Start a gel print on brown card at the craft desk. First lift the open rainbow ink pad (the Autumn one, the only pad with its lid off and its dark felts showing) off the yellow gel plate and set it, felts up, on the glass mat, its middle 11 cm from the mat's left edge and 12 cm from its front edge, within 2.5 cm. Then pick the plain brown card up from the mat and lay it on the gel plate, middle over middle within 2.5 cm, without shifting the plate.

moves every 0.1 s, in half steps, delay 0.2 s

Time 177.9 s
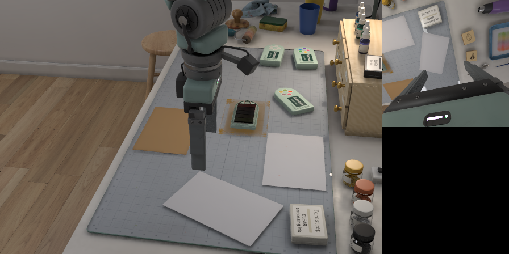C533 R503634437500600500481500402110e459546467

hold
R501500501
R503502506500504500500
R506508511500510500500
R508514518499516501500e502516513
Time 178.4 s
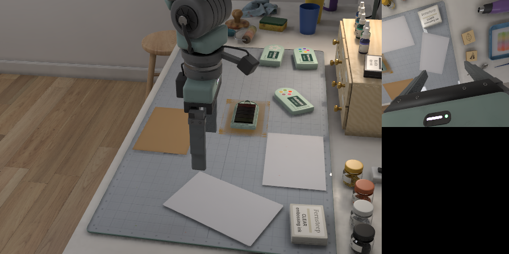C533 R503634437500600500481500402110e459547468

R511518527499524501500
R512526536497530500500
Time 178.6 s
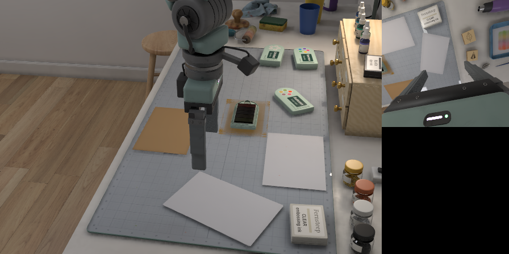C533 R503634438500600500478500402110e459546468

R517528543497536500500e504540537
R513536553497542500500e504552539
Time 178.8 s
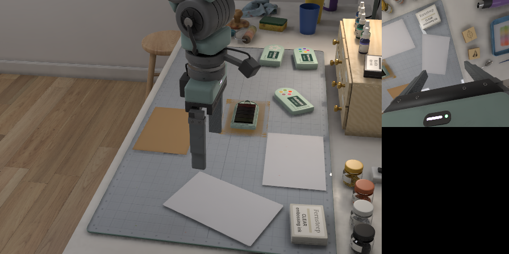C533 R504636441499600500470499405110e460548470

R514538555499546499500e503548541
R519540567499548499500e503544547
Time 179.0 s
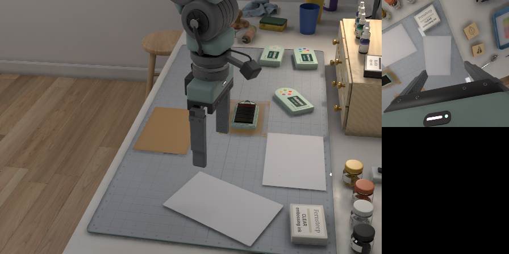C533 R506639446499600499458498409110e461552474

R515542569499552499500e500550547
R512542575499554499500e496552551
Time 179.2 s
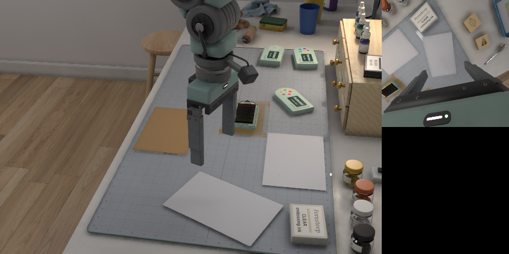C533 R508643451499600498444498417110e461557478

R510544578500556497500e495552553
R508544579500556497500e492550553
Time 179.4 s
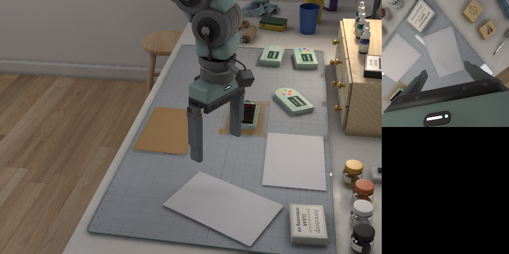C533 R509648460498600498426497433110e461564485

R504544581500556497500e489552550
R501540578500554497500
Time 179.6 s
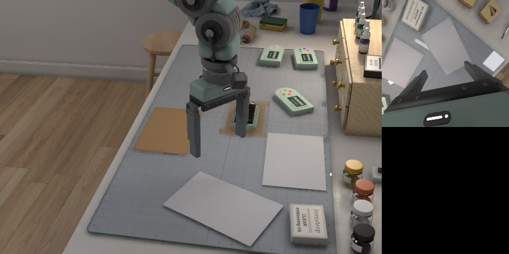C533 R510652466499600498417498445110e461566488

R497538577501552499500
R495534572501548499500
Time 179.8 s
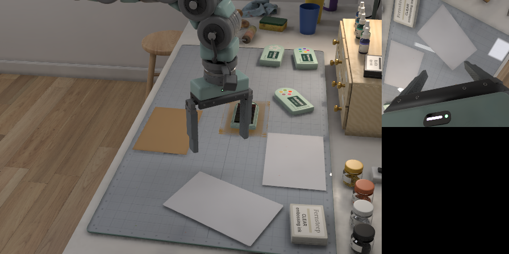C533 R511656475499600498407498462110e460571494

R494530565501544499500
R492528558501538499500
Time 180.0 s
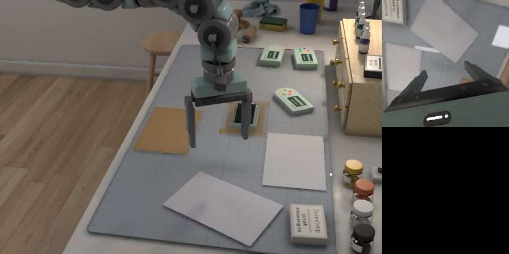C533 R511660483499600498402499481110e459576499

R496520548503532497500
R494516538503526500500
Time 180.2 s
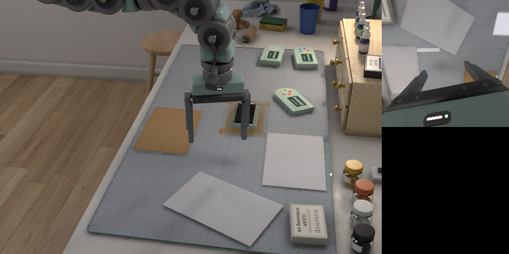C533 R510664490499600498400499497110e458580503

R491514527503520500500
R498508517501512499500
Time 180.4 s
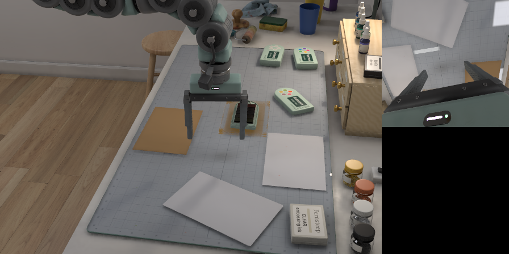C533 R510666495500600499400500509110e456582506

hold
R501498501
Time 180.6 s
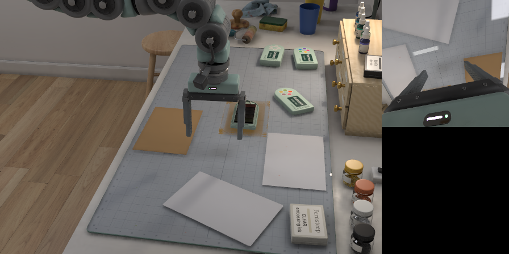C533 R509667498500600500401500517110e455584508

hold
R500500500
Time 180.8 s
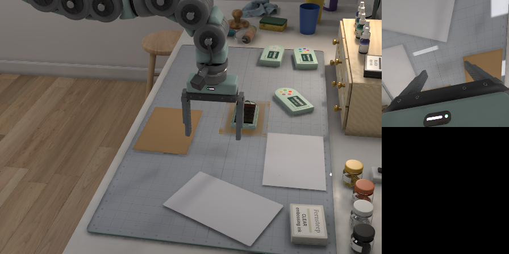C533 R508668499500600500402500519110e455585508

hold
hold
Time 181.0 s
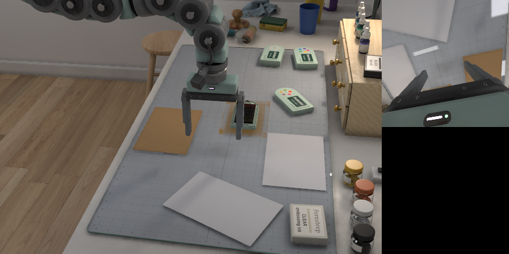C533 R508668499500600500402500519110e455585508

hold
B502505500
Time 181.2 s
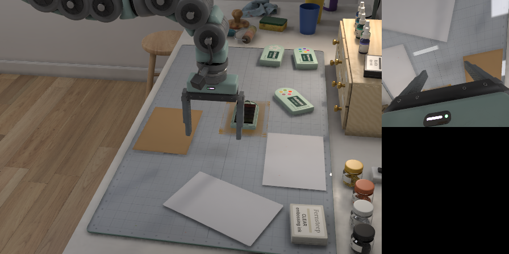C533 R508668499500600500402500519110e455585508

B506516500
B510529500
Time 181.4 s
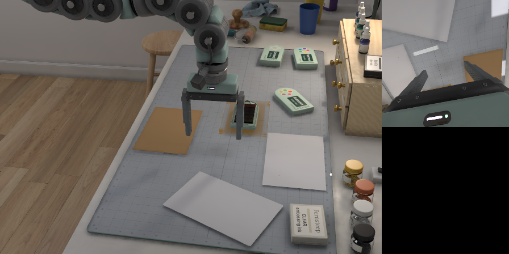C533 R508668499500600500402500519110e455585508

B514541500
B518550499
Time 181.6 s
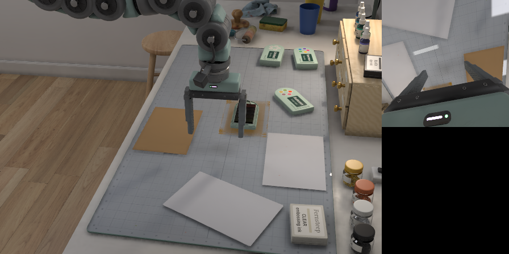C533 R511668503500600500402500519110e456585511

B520555499
B519555500
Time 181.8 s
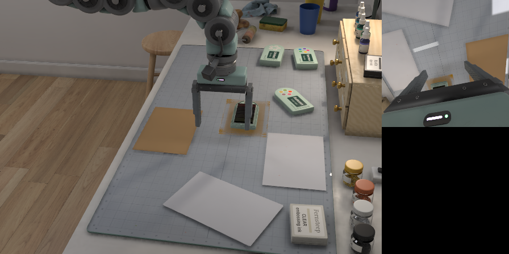C533 R516668512500600500402500519110e461585519

B517550500
B515542500
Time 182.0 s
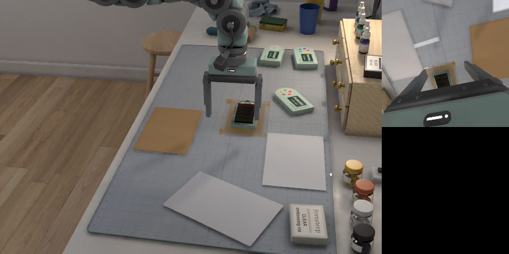C533 R523667523500600500402500519110e467585529

B512532500
B507518500
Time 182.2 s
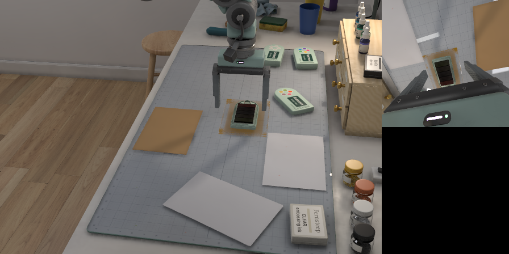C533 R528667533500600500402500519110e473585540

hold
hold
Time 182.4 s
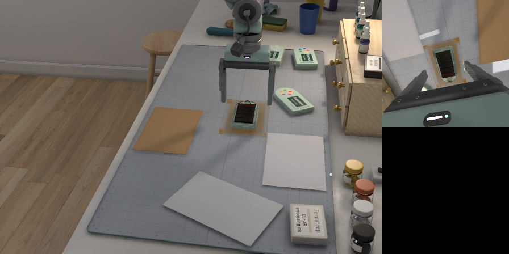C533 R532667539500600500402500519110e478585547

hold
hold
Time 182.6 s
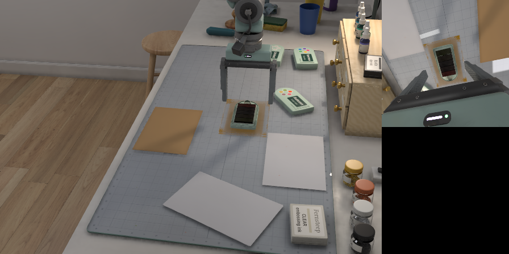C533 R532667539500600500402500519110e479585549

hold
R499512501500500500468
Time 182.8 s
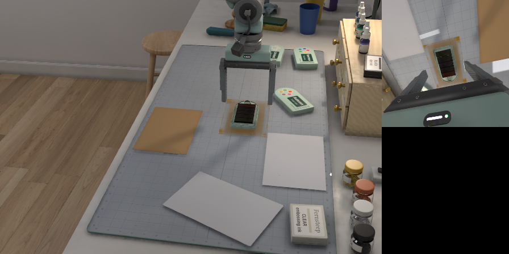C533 R532668539500600500402500519110e478585548

R496524504
R493540507
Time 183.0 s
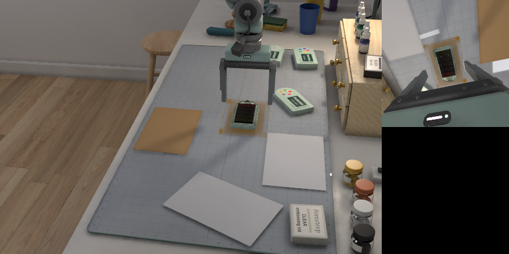C533 R532668539500600500402500519110e478585548

R495548509
R499544504
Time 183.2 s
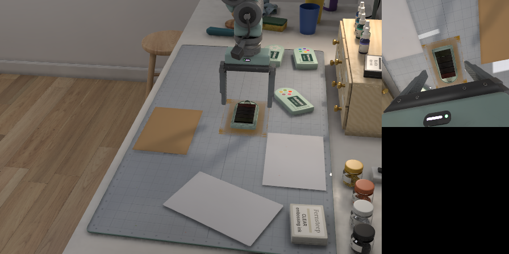C533 R532671539500600500402500519109e478586548

R499530501
R500516500
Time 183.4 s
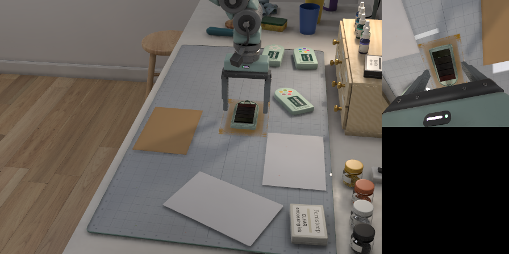C533 R531676540500600500402500519091e479586549

R500504500
hold
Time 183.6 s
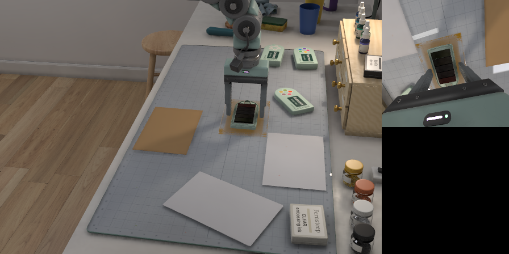C533 R531679540500600500402500519078e480586549

R500500500500500500484
R500500500
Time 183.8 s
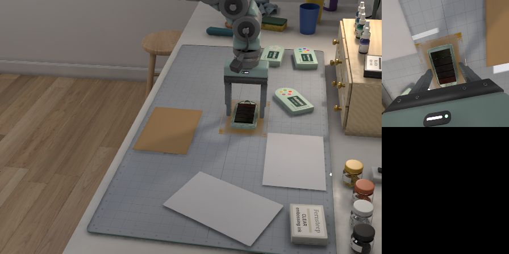C533 R531679540500600500402500519078e480587549

hold
hold
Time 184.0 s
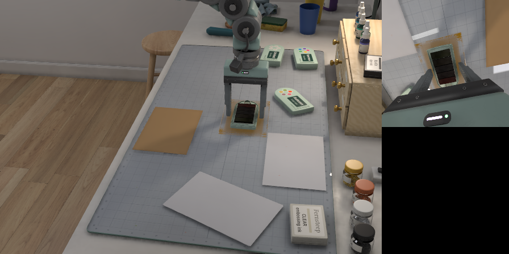C533 R531679540500600500402500519078e480587549

hold
hold
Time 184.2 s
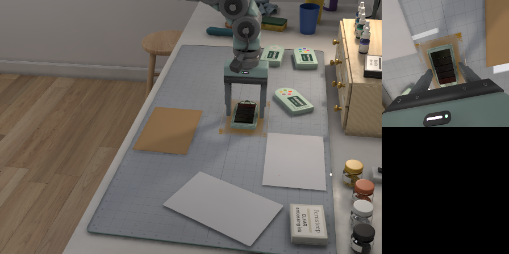C533 R531679540500600500402500519073e480587549

R500498500
R500486500
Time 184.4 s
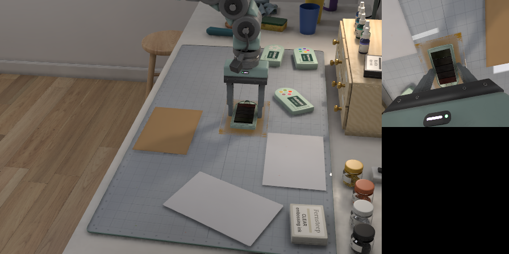C533 R531679540500600500402500519067e480587549

R500468503
R496450521
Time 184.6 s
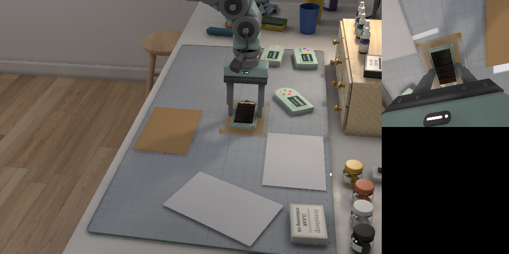C533 R531679540500600500402500519067e480587549

R489444544
R484460575
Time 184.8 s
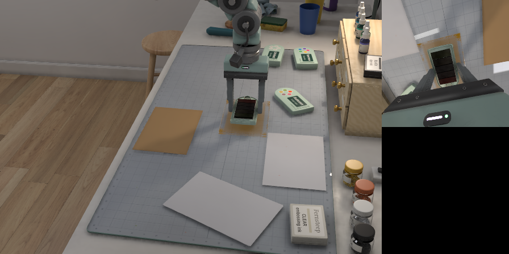C533 R531674541501600500402501519067e478587549

R479488595
R475504611
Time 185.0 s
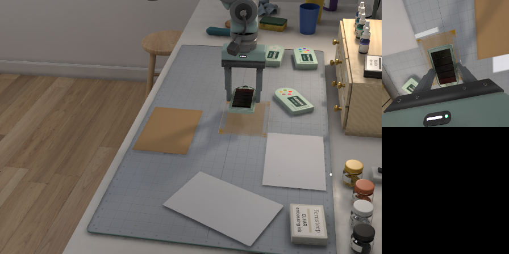C533 R530668546501600500402501519067e475589552

R478502608
R476504607
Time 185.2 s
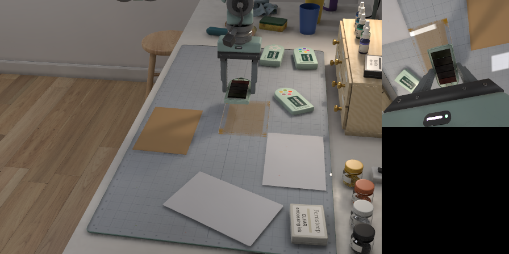C533 R527668557500600500402500519067e473591558

R474506610
R478502608
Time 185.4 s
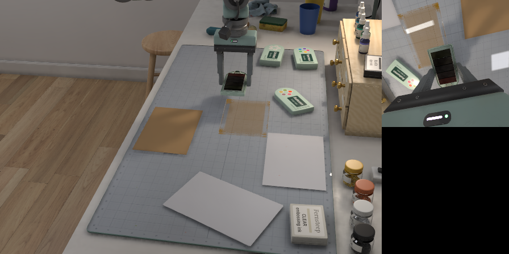C533 R525668568500600500402500519067e471593566

R478500608
R476502607
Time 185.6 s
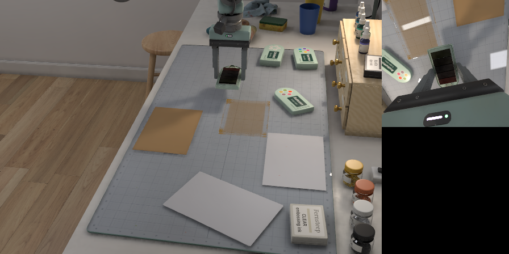C533 R522669579500600500402500519067e468594574

R475504605
R476504607
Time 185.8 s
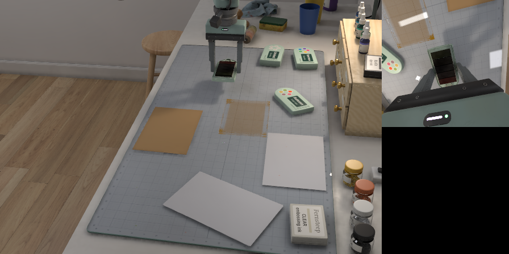C533 R520669590500600500402500519067e466595581

R476502607
R476500607
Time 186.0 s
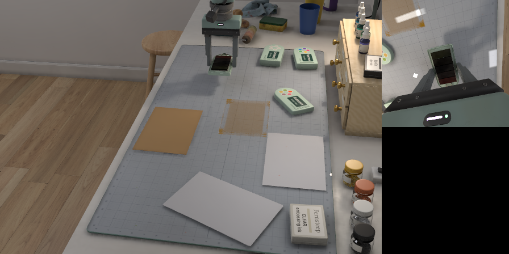C533 R517669602500600500402500519067e464595589

R476502607
R476506607
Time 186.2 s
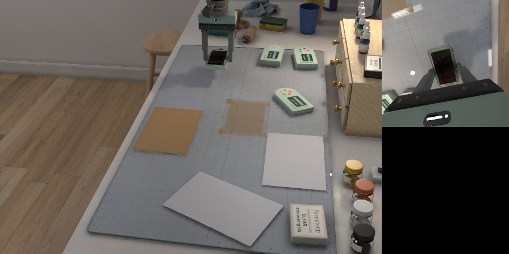C533 R515670613500600500402500519067e463594596

R479512601
R483534577
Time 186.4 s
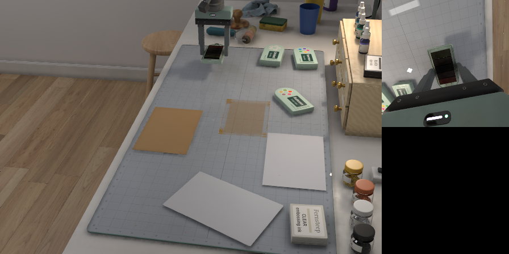C533 R512670624500600500402500519067e462592603

R487554549
R495550523
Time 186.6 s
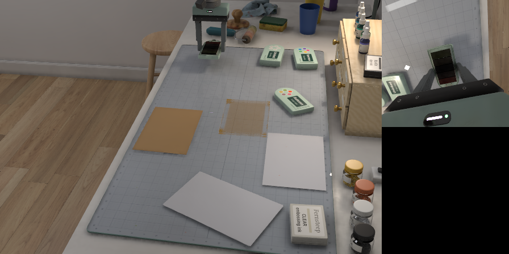C533 R510672634500600499402500519067e462590609

R500534506
R499518499
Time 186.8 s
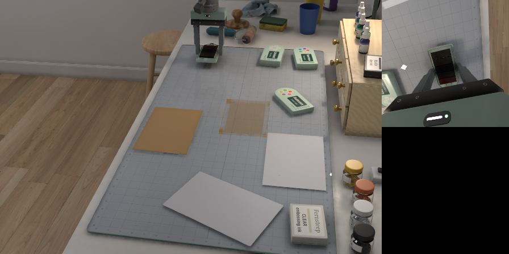C533 R510678638500600499402500519067e463590612

hold
hold
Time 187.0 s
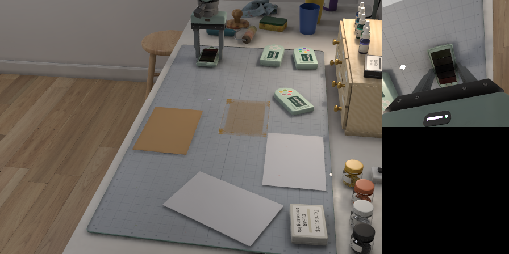C533 R509681638500600500402500519067e464590612

R500502500500500500518
hold
hold
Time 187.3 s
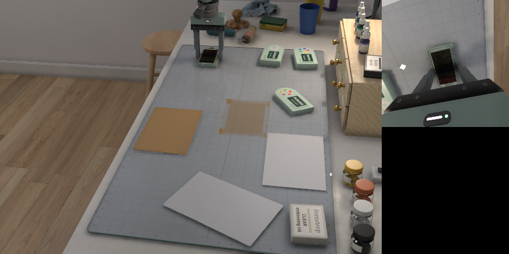C533 R509681639500600500402500519067e464590612

hold
hold
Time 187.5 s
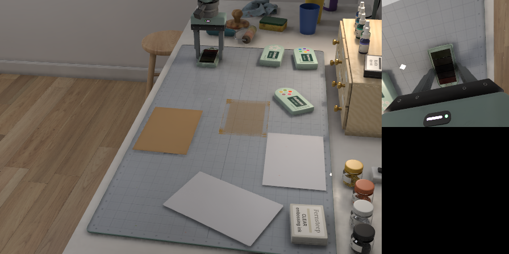C533 R509681639500600500402500519067e464590612

hold
R500496500
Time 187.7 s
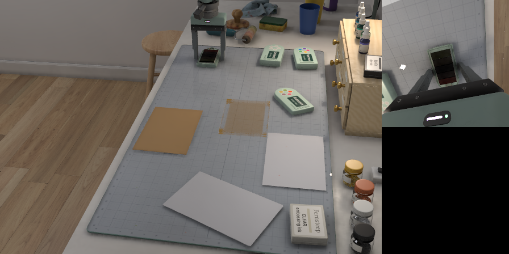C533 R509681639500600500402500519084e464590612

R500482500
R498466496
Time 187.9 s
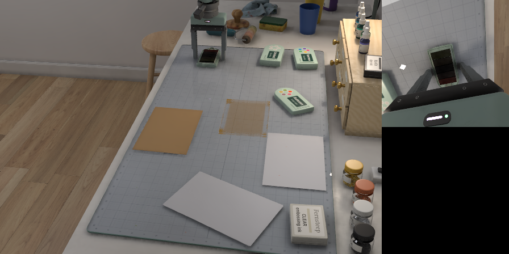C533 R509681639500600500402500519085e464590612

R489452479499500499500
R476450453497500497525
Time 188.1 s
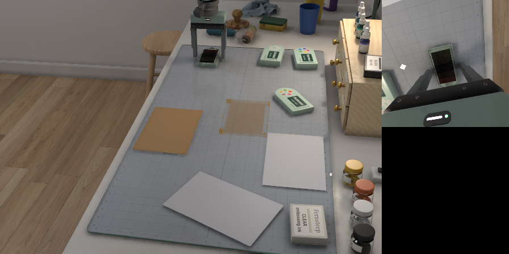C533 R509679638500600500402500519085e463590612

R464466428498500496500e422520493
R453492404498500496500e412528486
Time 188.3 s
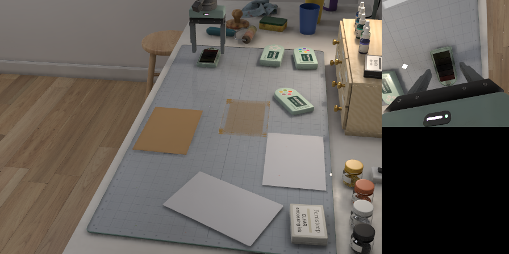C533 R508673636501600500402501518085e460592612

R449504394498502493500e412536483
R446510391496500493500e414538480
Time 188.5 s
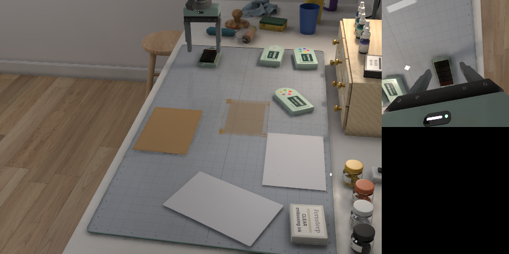C533 R504671628503600500402503518085e452595610

R446510391496500493500e422522487
R446508394496500493500e428510492
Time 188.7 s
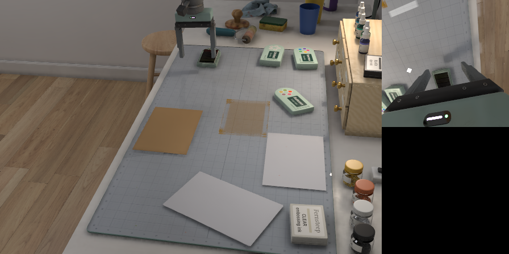C533 R498671617506600500402506519097e442598609

R444508393496500493500e436500495
R446510391496500493500e442504486
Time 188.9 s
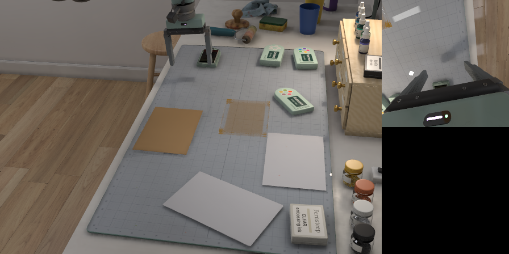C533 R493672606509600500402509519110e434601607

R446510391
R447508393496500493500
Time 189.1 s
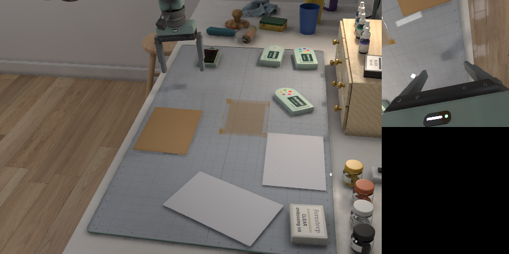C533 R487673595511599499402511518110e426601606

R449508394496500493500e452520463
R449508394496500493500e461510472
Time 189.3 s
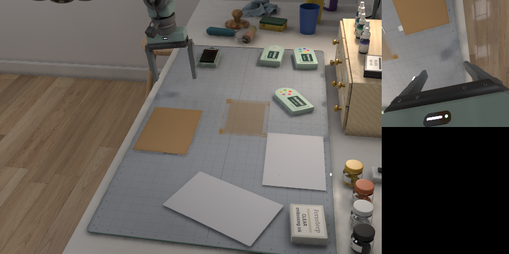C533 R481674584513599499403513518110e421602603

R449510394496500493500e465512467
R446514397497500492500e461518460
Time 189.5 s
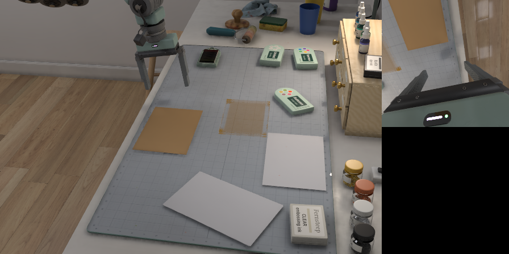C533 R476674574516599498403516518110e415605599

R455516411497500483500
R468516429493500472500
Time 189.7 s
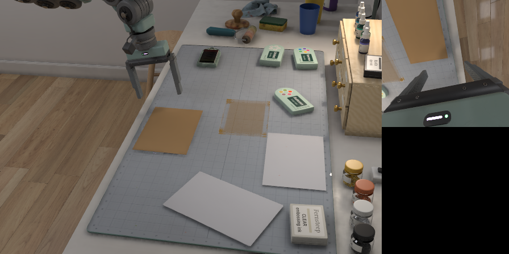C533 R469676560520598497404520518110e409607594

R473518444492500465500
R476518447490502461500
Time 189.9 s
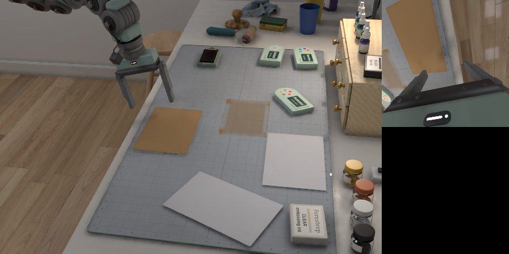C533 R466677554526596496405526518110e407608592

R480518451490502461500
R483516454490502464500e422538495
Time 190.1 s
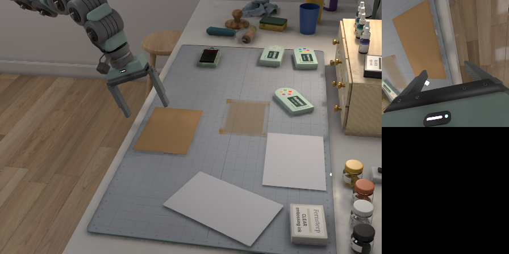C533 R464679548538592494409539517110e398609592

R487514458490502466500e417550480
R490520466493500469500e418552473
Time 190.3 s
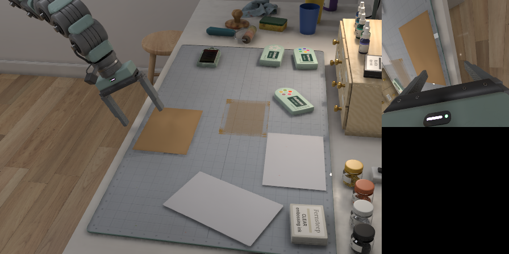C533 R461681543550586491416551516110e391612592

R493526472495500470500e437544474
R498526470496500475500e454534476
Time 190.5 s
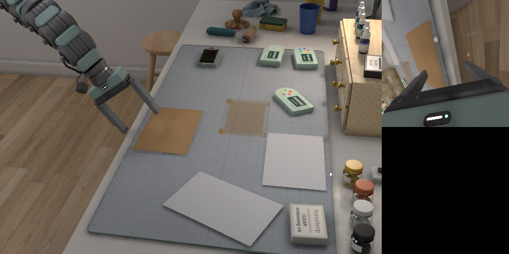C533 R460683539560579488422561514110e382617590

R501526476497502480500e462528473
R502518483
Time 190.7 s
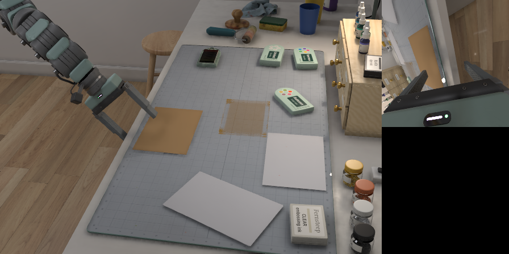C533 R460685536568573487429569513110e376621588

hold
hold
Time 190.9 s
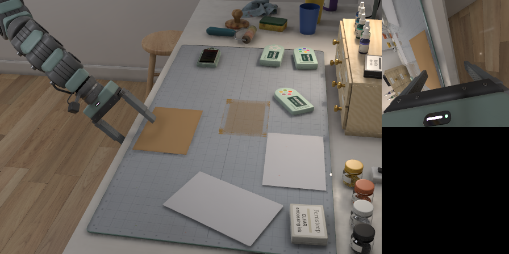C533 R460688534572568486433573513110e372624585

R500500500500500500500
hold
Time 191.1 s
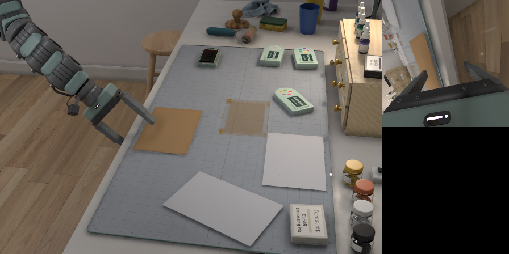C533 R460688533572568486433573513110e371625584

hold
R501508501
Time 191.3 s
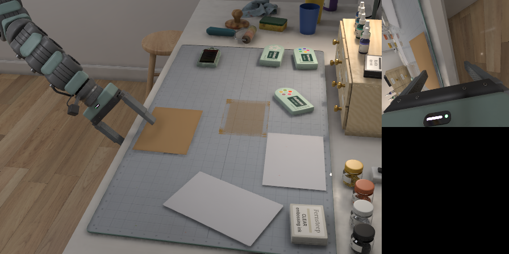C533 R460688533572568486433573513110e371625584

R501516501
R500518500
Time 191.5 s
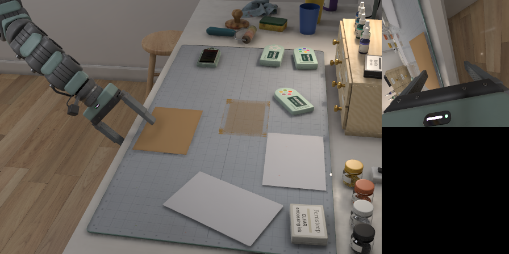C533 R460688533572568486433573513110e370625584

R497514500
R487510502
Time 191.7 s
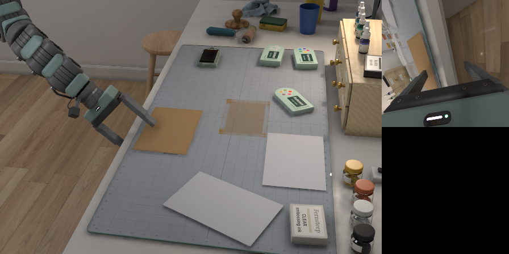C533 R460691534572568486433573513110e370626583

R475506506
R459504511500500500500
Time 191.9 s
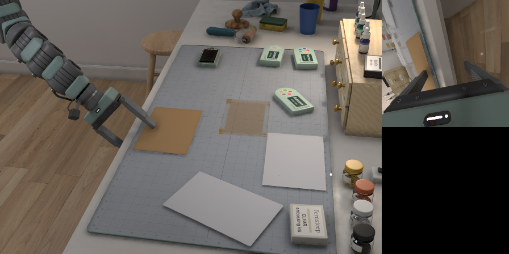C533 R459692534572568486434574513110e369626583

R449504513
R444504513
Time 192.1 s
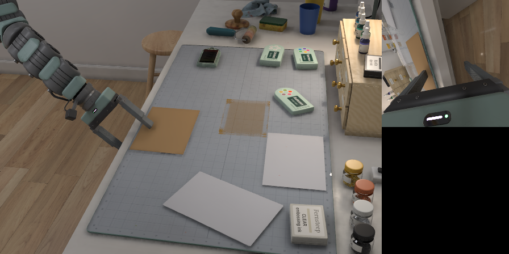C533 R457692534573567486434574513110e367626583

R445504512
R454504511
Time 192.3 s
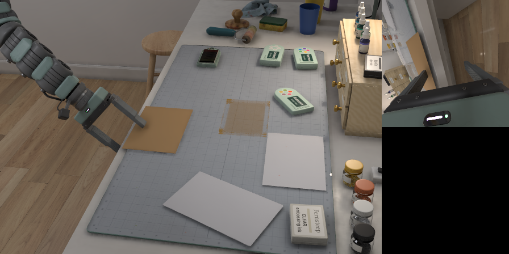C533 R452692535573567486434574513110e362625583

R468500508500500500475
R486494503498500496500
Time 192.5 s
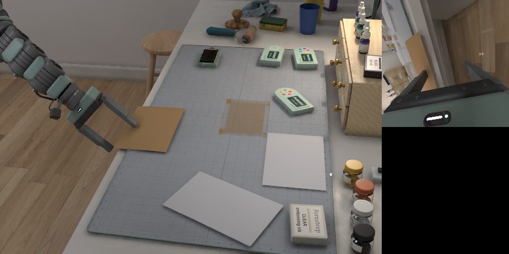C533 R446692536573567486434574513110e355623582

R500490500498500490460
R516482498498500482460
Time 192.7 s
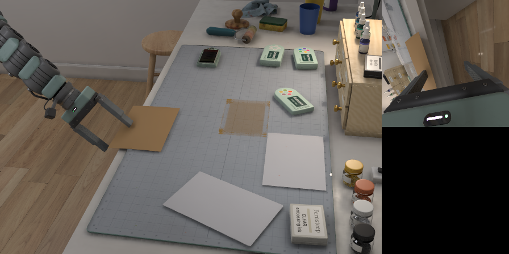C533 R443692537573567486434574513110e351622582

R520476499496500475460e460502455
R518474498495500473460e465504456
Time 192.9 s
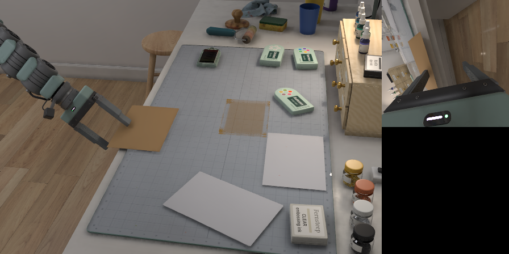C533 R444690537576564486438577512096e348622580

R514482497495502476460e481508479
R514484494494502478460e506516520
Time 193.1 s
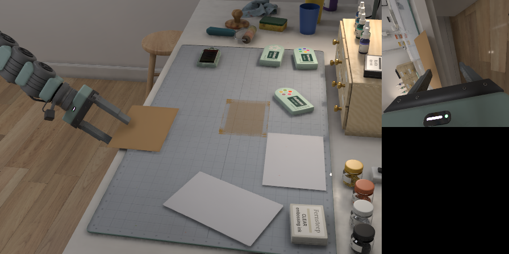C533 R446688537582556485445583511078e344622575

R517478497494502475460
R521468495493500472465
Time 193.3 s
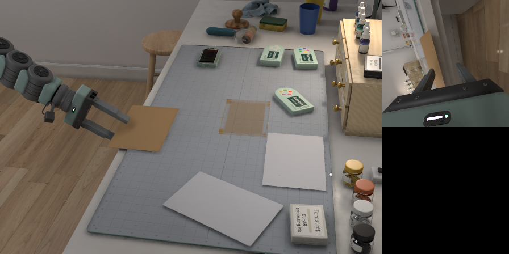C533 R448686536586549484452587509060e342623571

R518472495495500476500
R510484495498498484500
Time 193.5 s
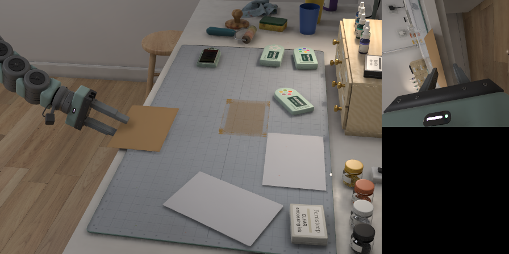C533 R450684536590540482461592508042e345625577

R506492500498498493500
R501498499
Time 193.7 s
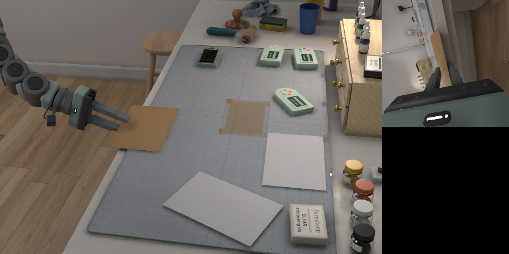C533 R451681536593533481468595506024e349627582

hold
R499500501500500500480
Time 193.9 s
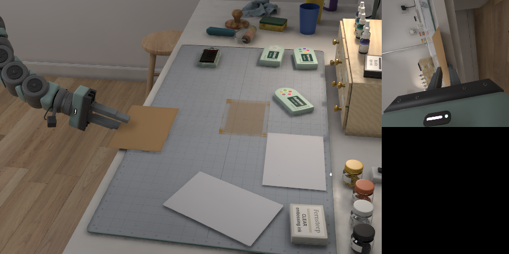C533 R452681535593531482470595506020e351628583

hold
hold
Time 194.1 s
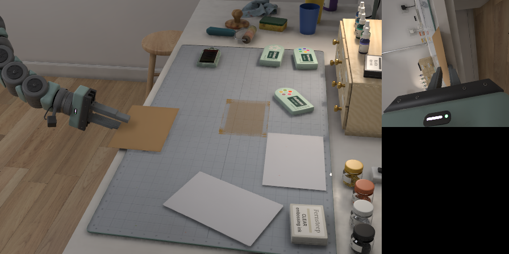C533 R452681535593531482470595506020e351628583

hold
hold
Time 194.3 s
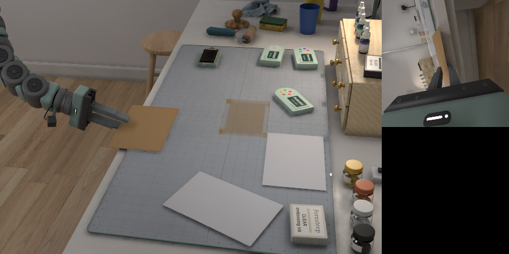C533 R451681535593531482470595506014e351628583

hold
hold
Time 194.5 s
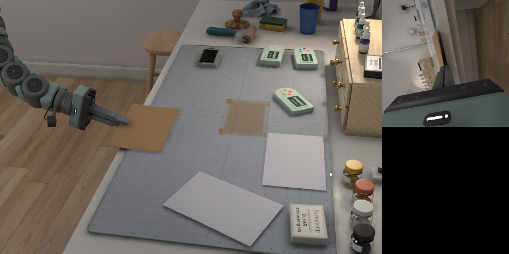C533 R451681535593531482470595506002e351628583

hold
R501484499
R503464500
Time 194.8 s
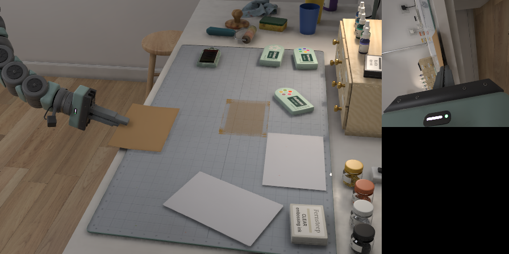C533 R451681535593531482470595506002e351628583

R506434500
R516416501
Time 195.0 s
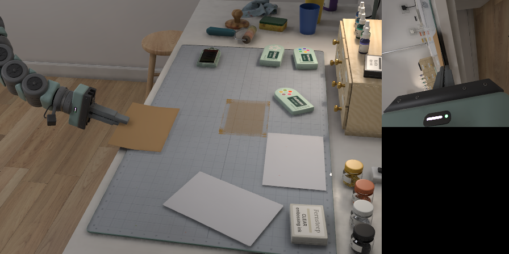C533 R452678535593531482469595506002e350627583

R543420504501500499500e491474475
R565440506500500500500e525494482
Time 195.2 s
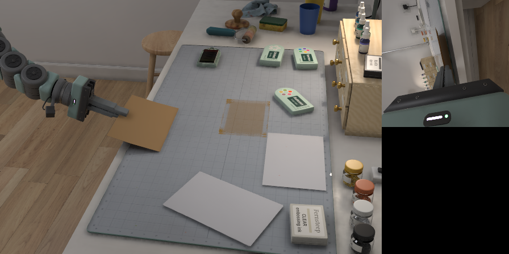C533 R452671536593532482469595506002e346624581

R582462506e557514498
R594478506e587526521
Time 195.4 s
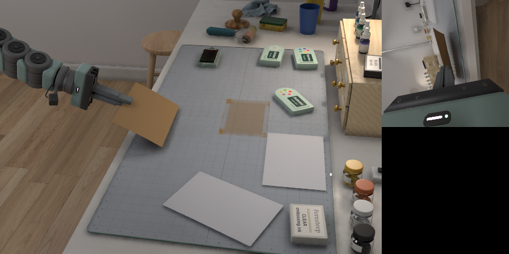C533 R457663536593532483468595506002e344620577

R603492507500500503500e614524539
R608498508e629516544
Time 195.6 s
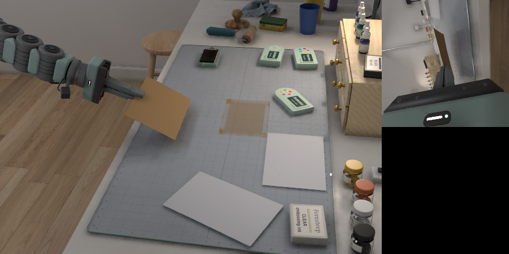C533 R466660537593532482468595506002e349621577

R609500509502498507500e633504537
R611498511e630494528
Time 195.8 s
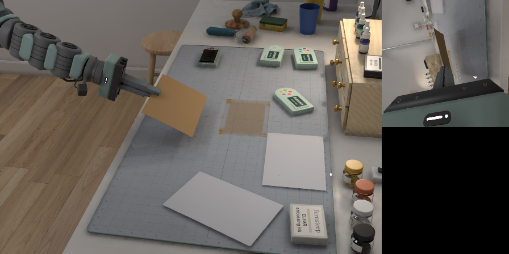C533 R477660537593533482468594506002e361624581

R611496511500498506500e625488519
R611498511500498506500
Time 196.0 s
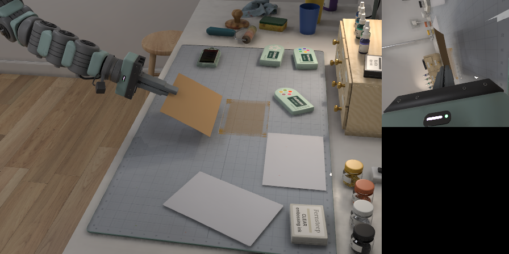C533 R489660539592535482466594507002e374625585

R611502513500498506500
R609500512502498504500
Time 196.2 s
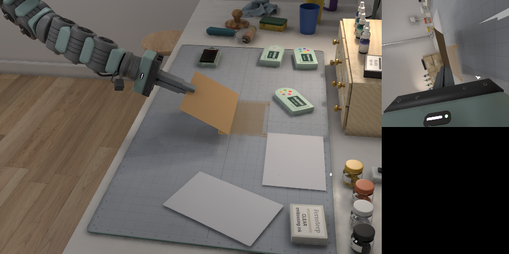C533 R503659540591536483464593507002e393623587

R592512510500498506500
R558534505
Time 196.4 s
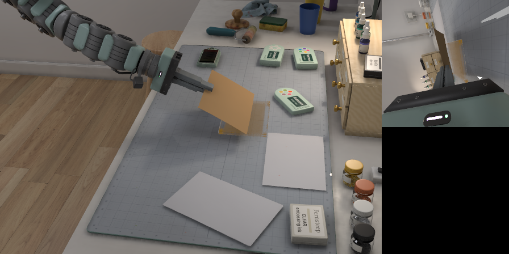C533 R512659541591537483464593507002e399622587

R523556502502498507500
R493562502502498513500
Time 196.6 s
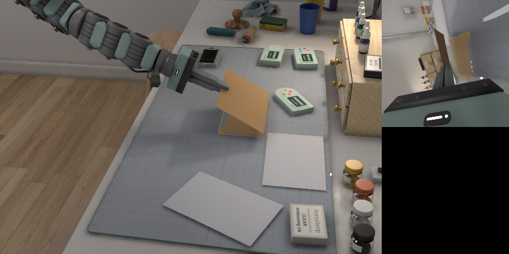C533 R522660542591538483462592507002e409621587

R484552502502500518500
R480546503502500518500
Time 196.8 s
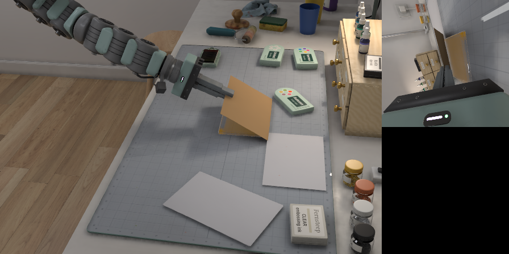C533 R523666542590541484460591508002e411623584

R487532502502500513500
R493516499
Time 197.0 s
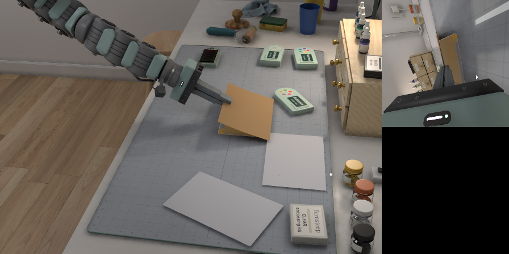C533 R521672543587546484454589508002e412622585

hold
hold
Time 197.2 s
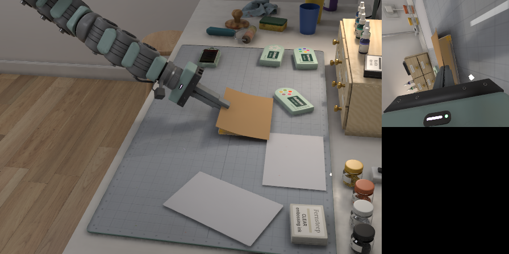C533 R520674543585550485451587509002e414622585

hold
hold
hold
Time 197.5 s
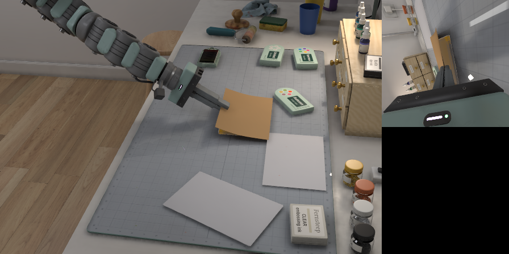C533 R520675543585550485451587509002e414621585

R500500500500500500516
hold
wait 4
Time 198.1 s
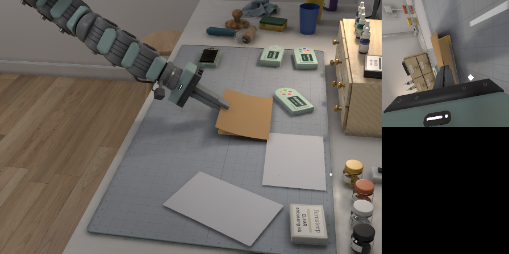C533 R520675543585550485451587509003e414622585

hold
hold
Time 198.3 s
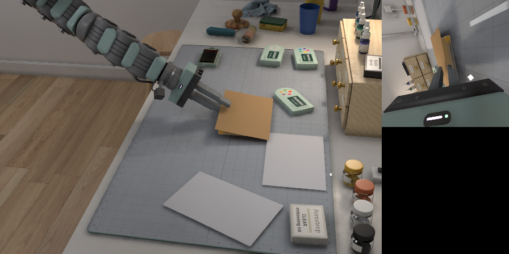C533 R520675543585550485451587509018e414621585

R494500500
R480498503
R466496507500500500505
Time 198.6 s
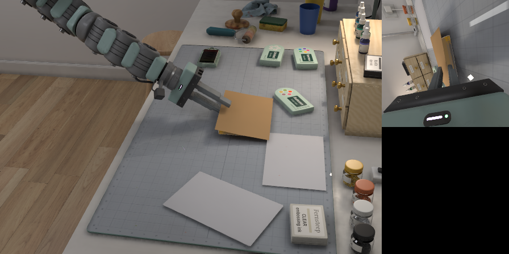C533 R519675543585550485451587509018e414621585

R454496509
R449482510500500500540
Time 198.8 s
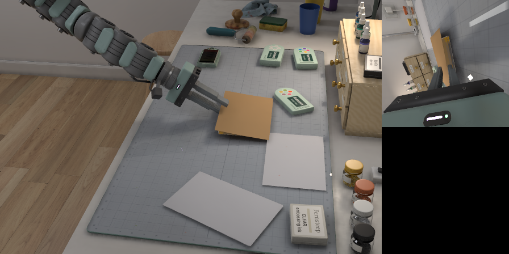C533 R516674543585550485451587509018e411621587

R445456512500500500540
R448436512500500500540
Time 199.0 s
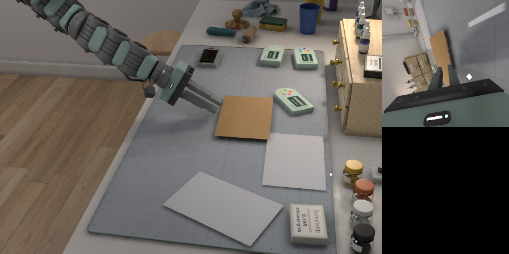C533 R512673544585550485451587509021e409621588

R446426507500500500540
R454430509500500500540
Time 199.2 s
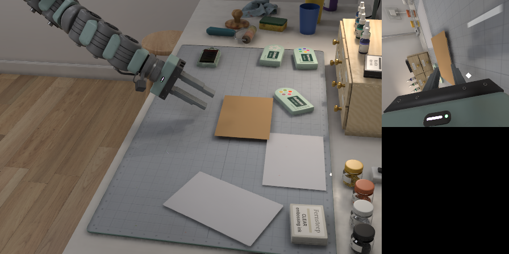C533 R505666545585550485451586509044e403616594

R466448504499500499540
R480472506501500499540
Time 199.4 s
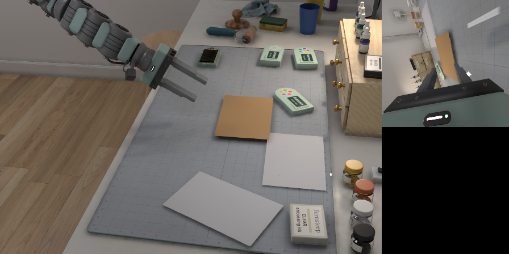C533 R501660546585550485450586509057e402613596

R493486502501500499540
R501496501500500500539
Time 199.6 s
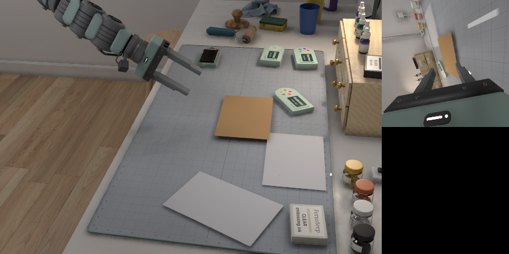C533 R497656546585550485450586508066e400608599

hold
hold
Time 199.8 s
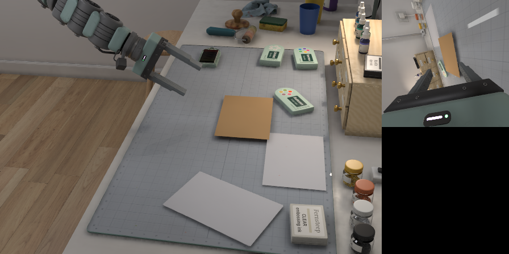C533 R497654547585550485451586509084e399607599

hold
hold
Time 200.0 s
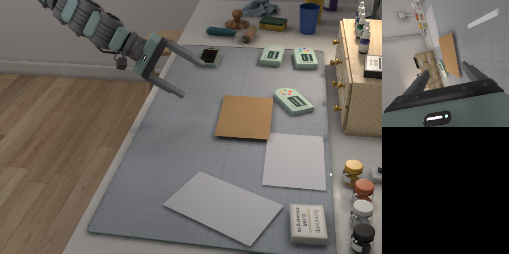C533 R497655546585550485450586509102e399607599

hold
hold
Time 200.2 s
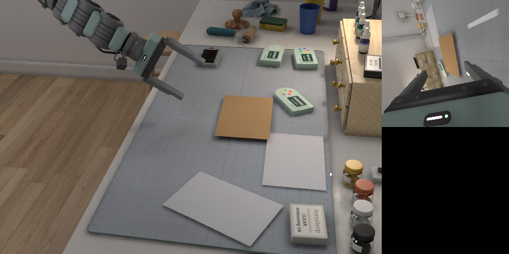C533 R497655547585550485450586509110e399607600

hold
hold
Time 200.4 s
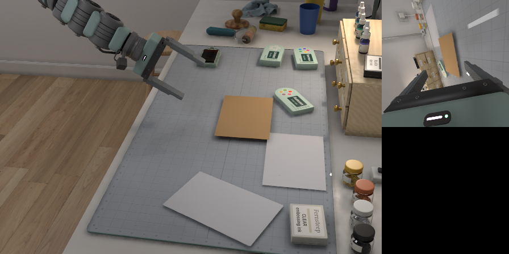C533 R497655547585550485450586509110e399607600

hold
hold
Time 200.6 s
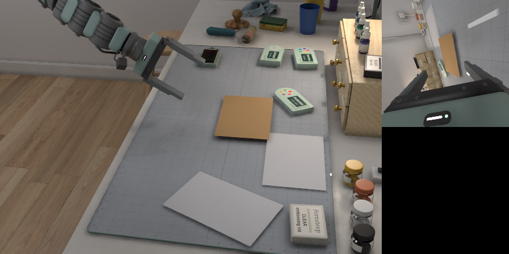C533 R497655547585550485450586509110e399607600

hold
hold
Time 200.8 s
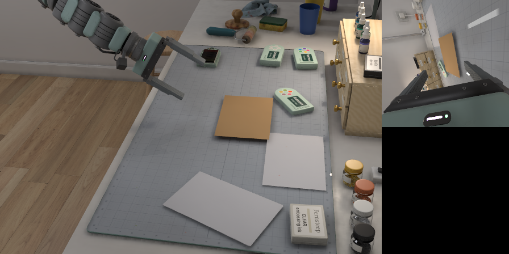C533 R497655547585550485450586509110e399607600

done
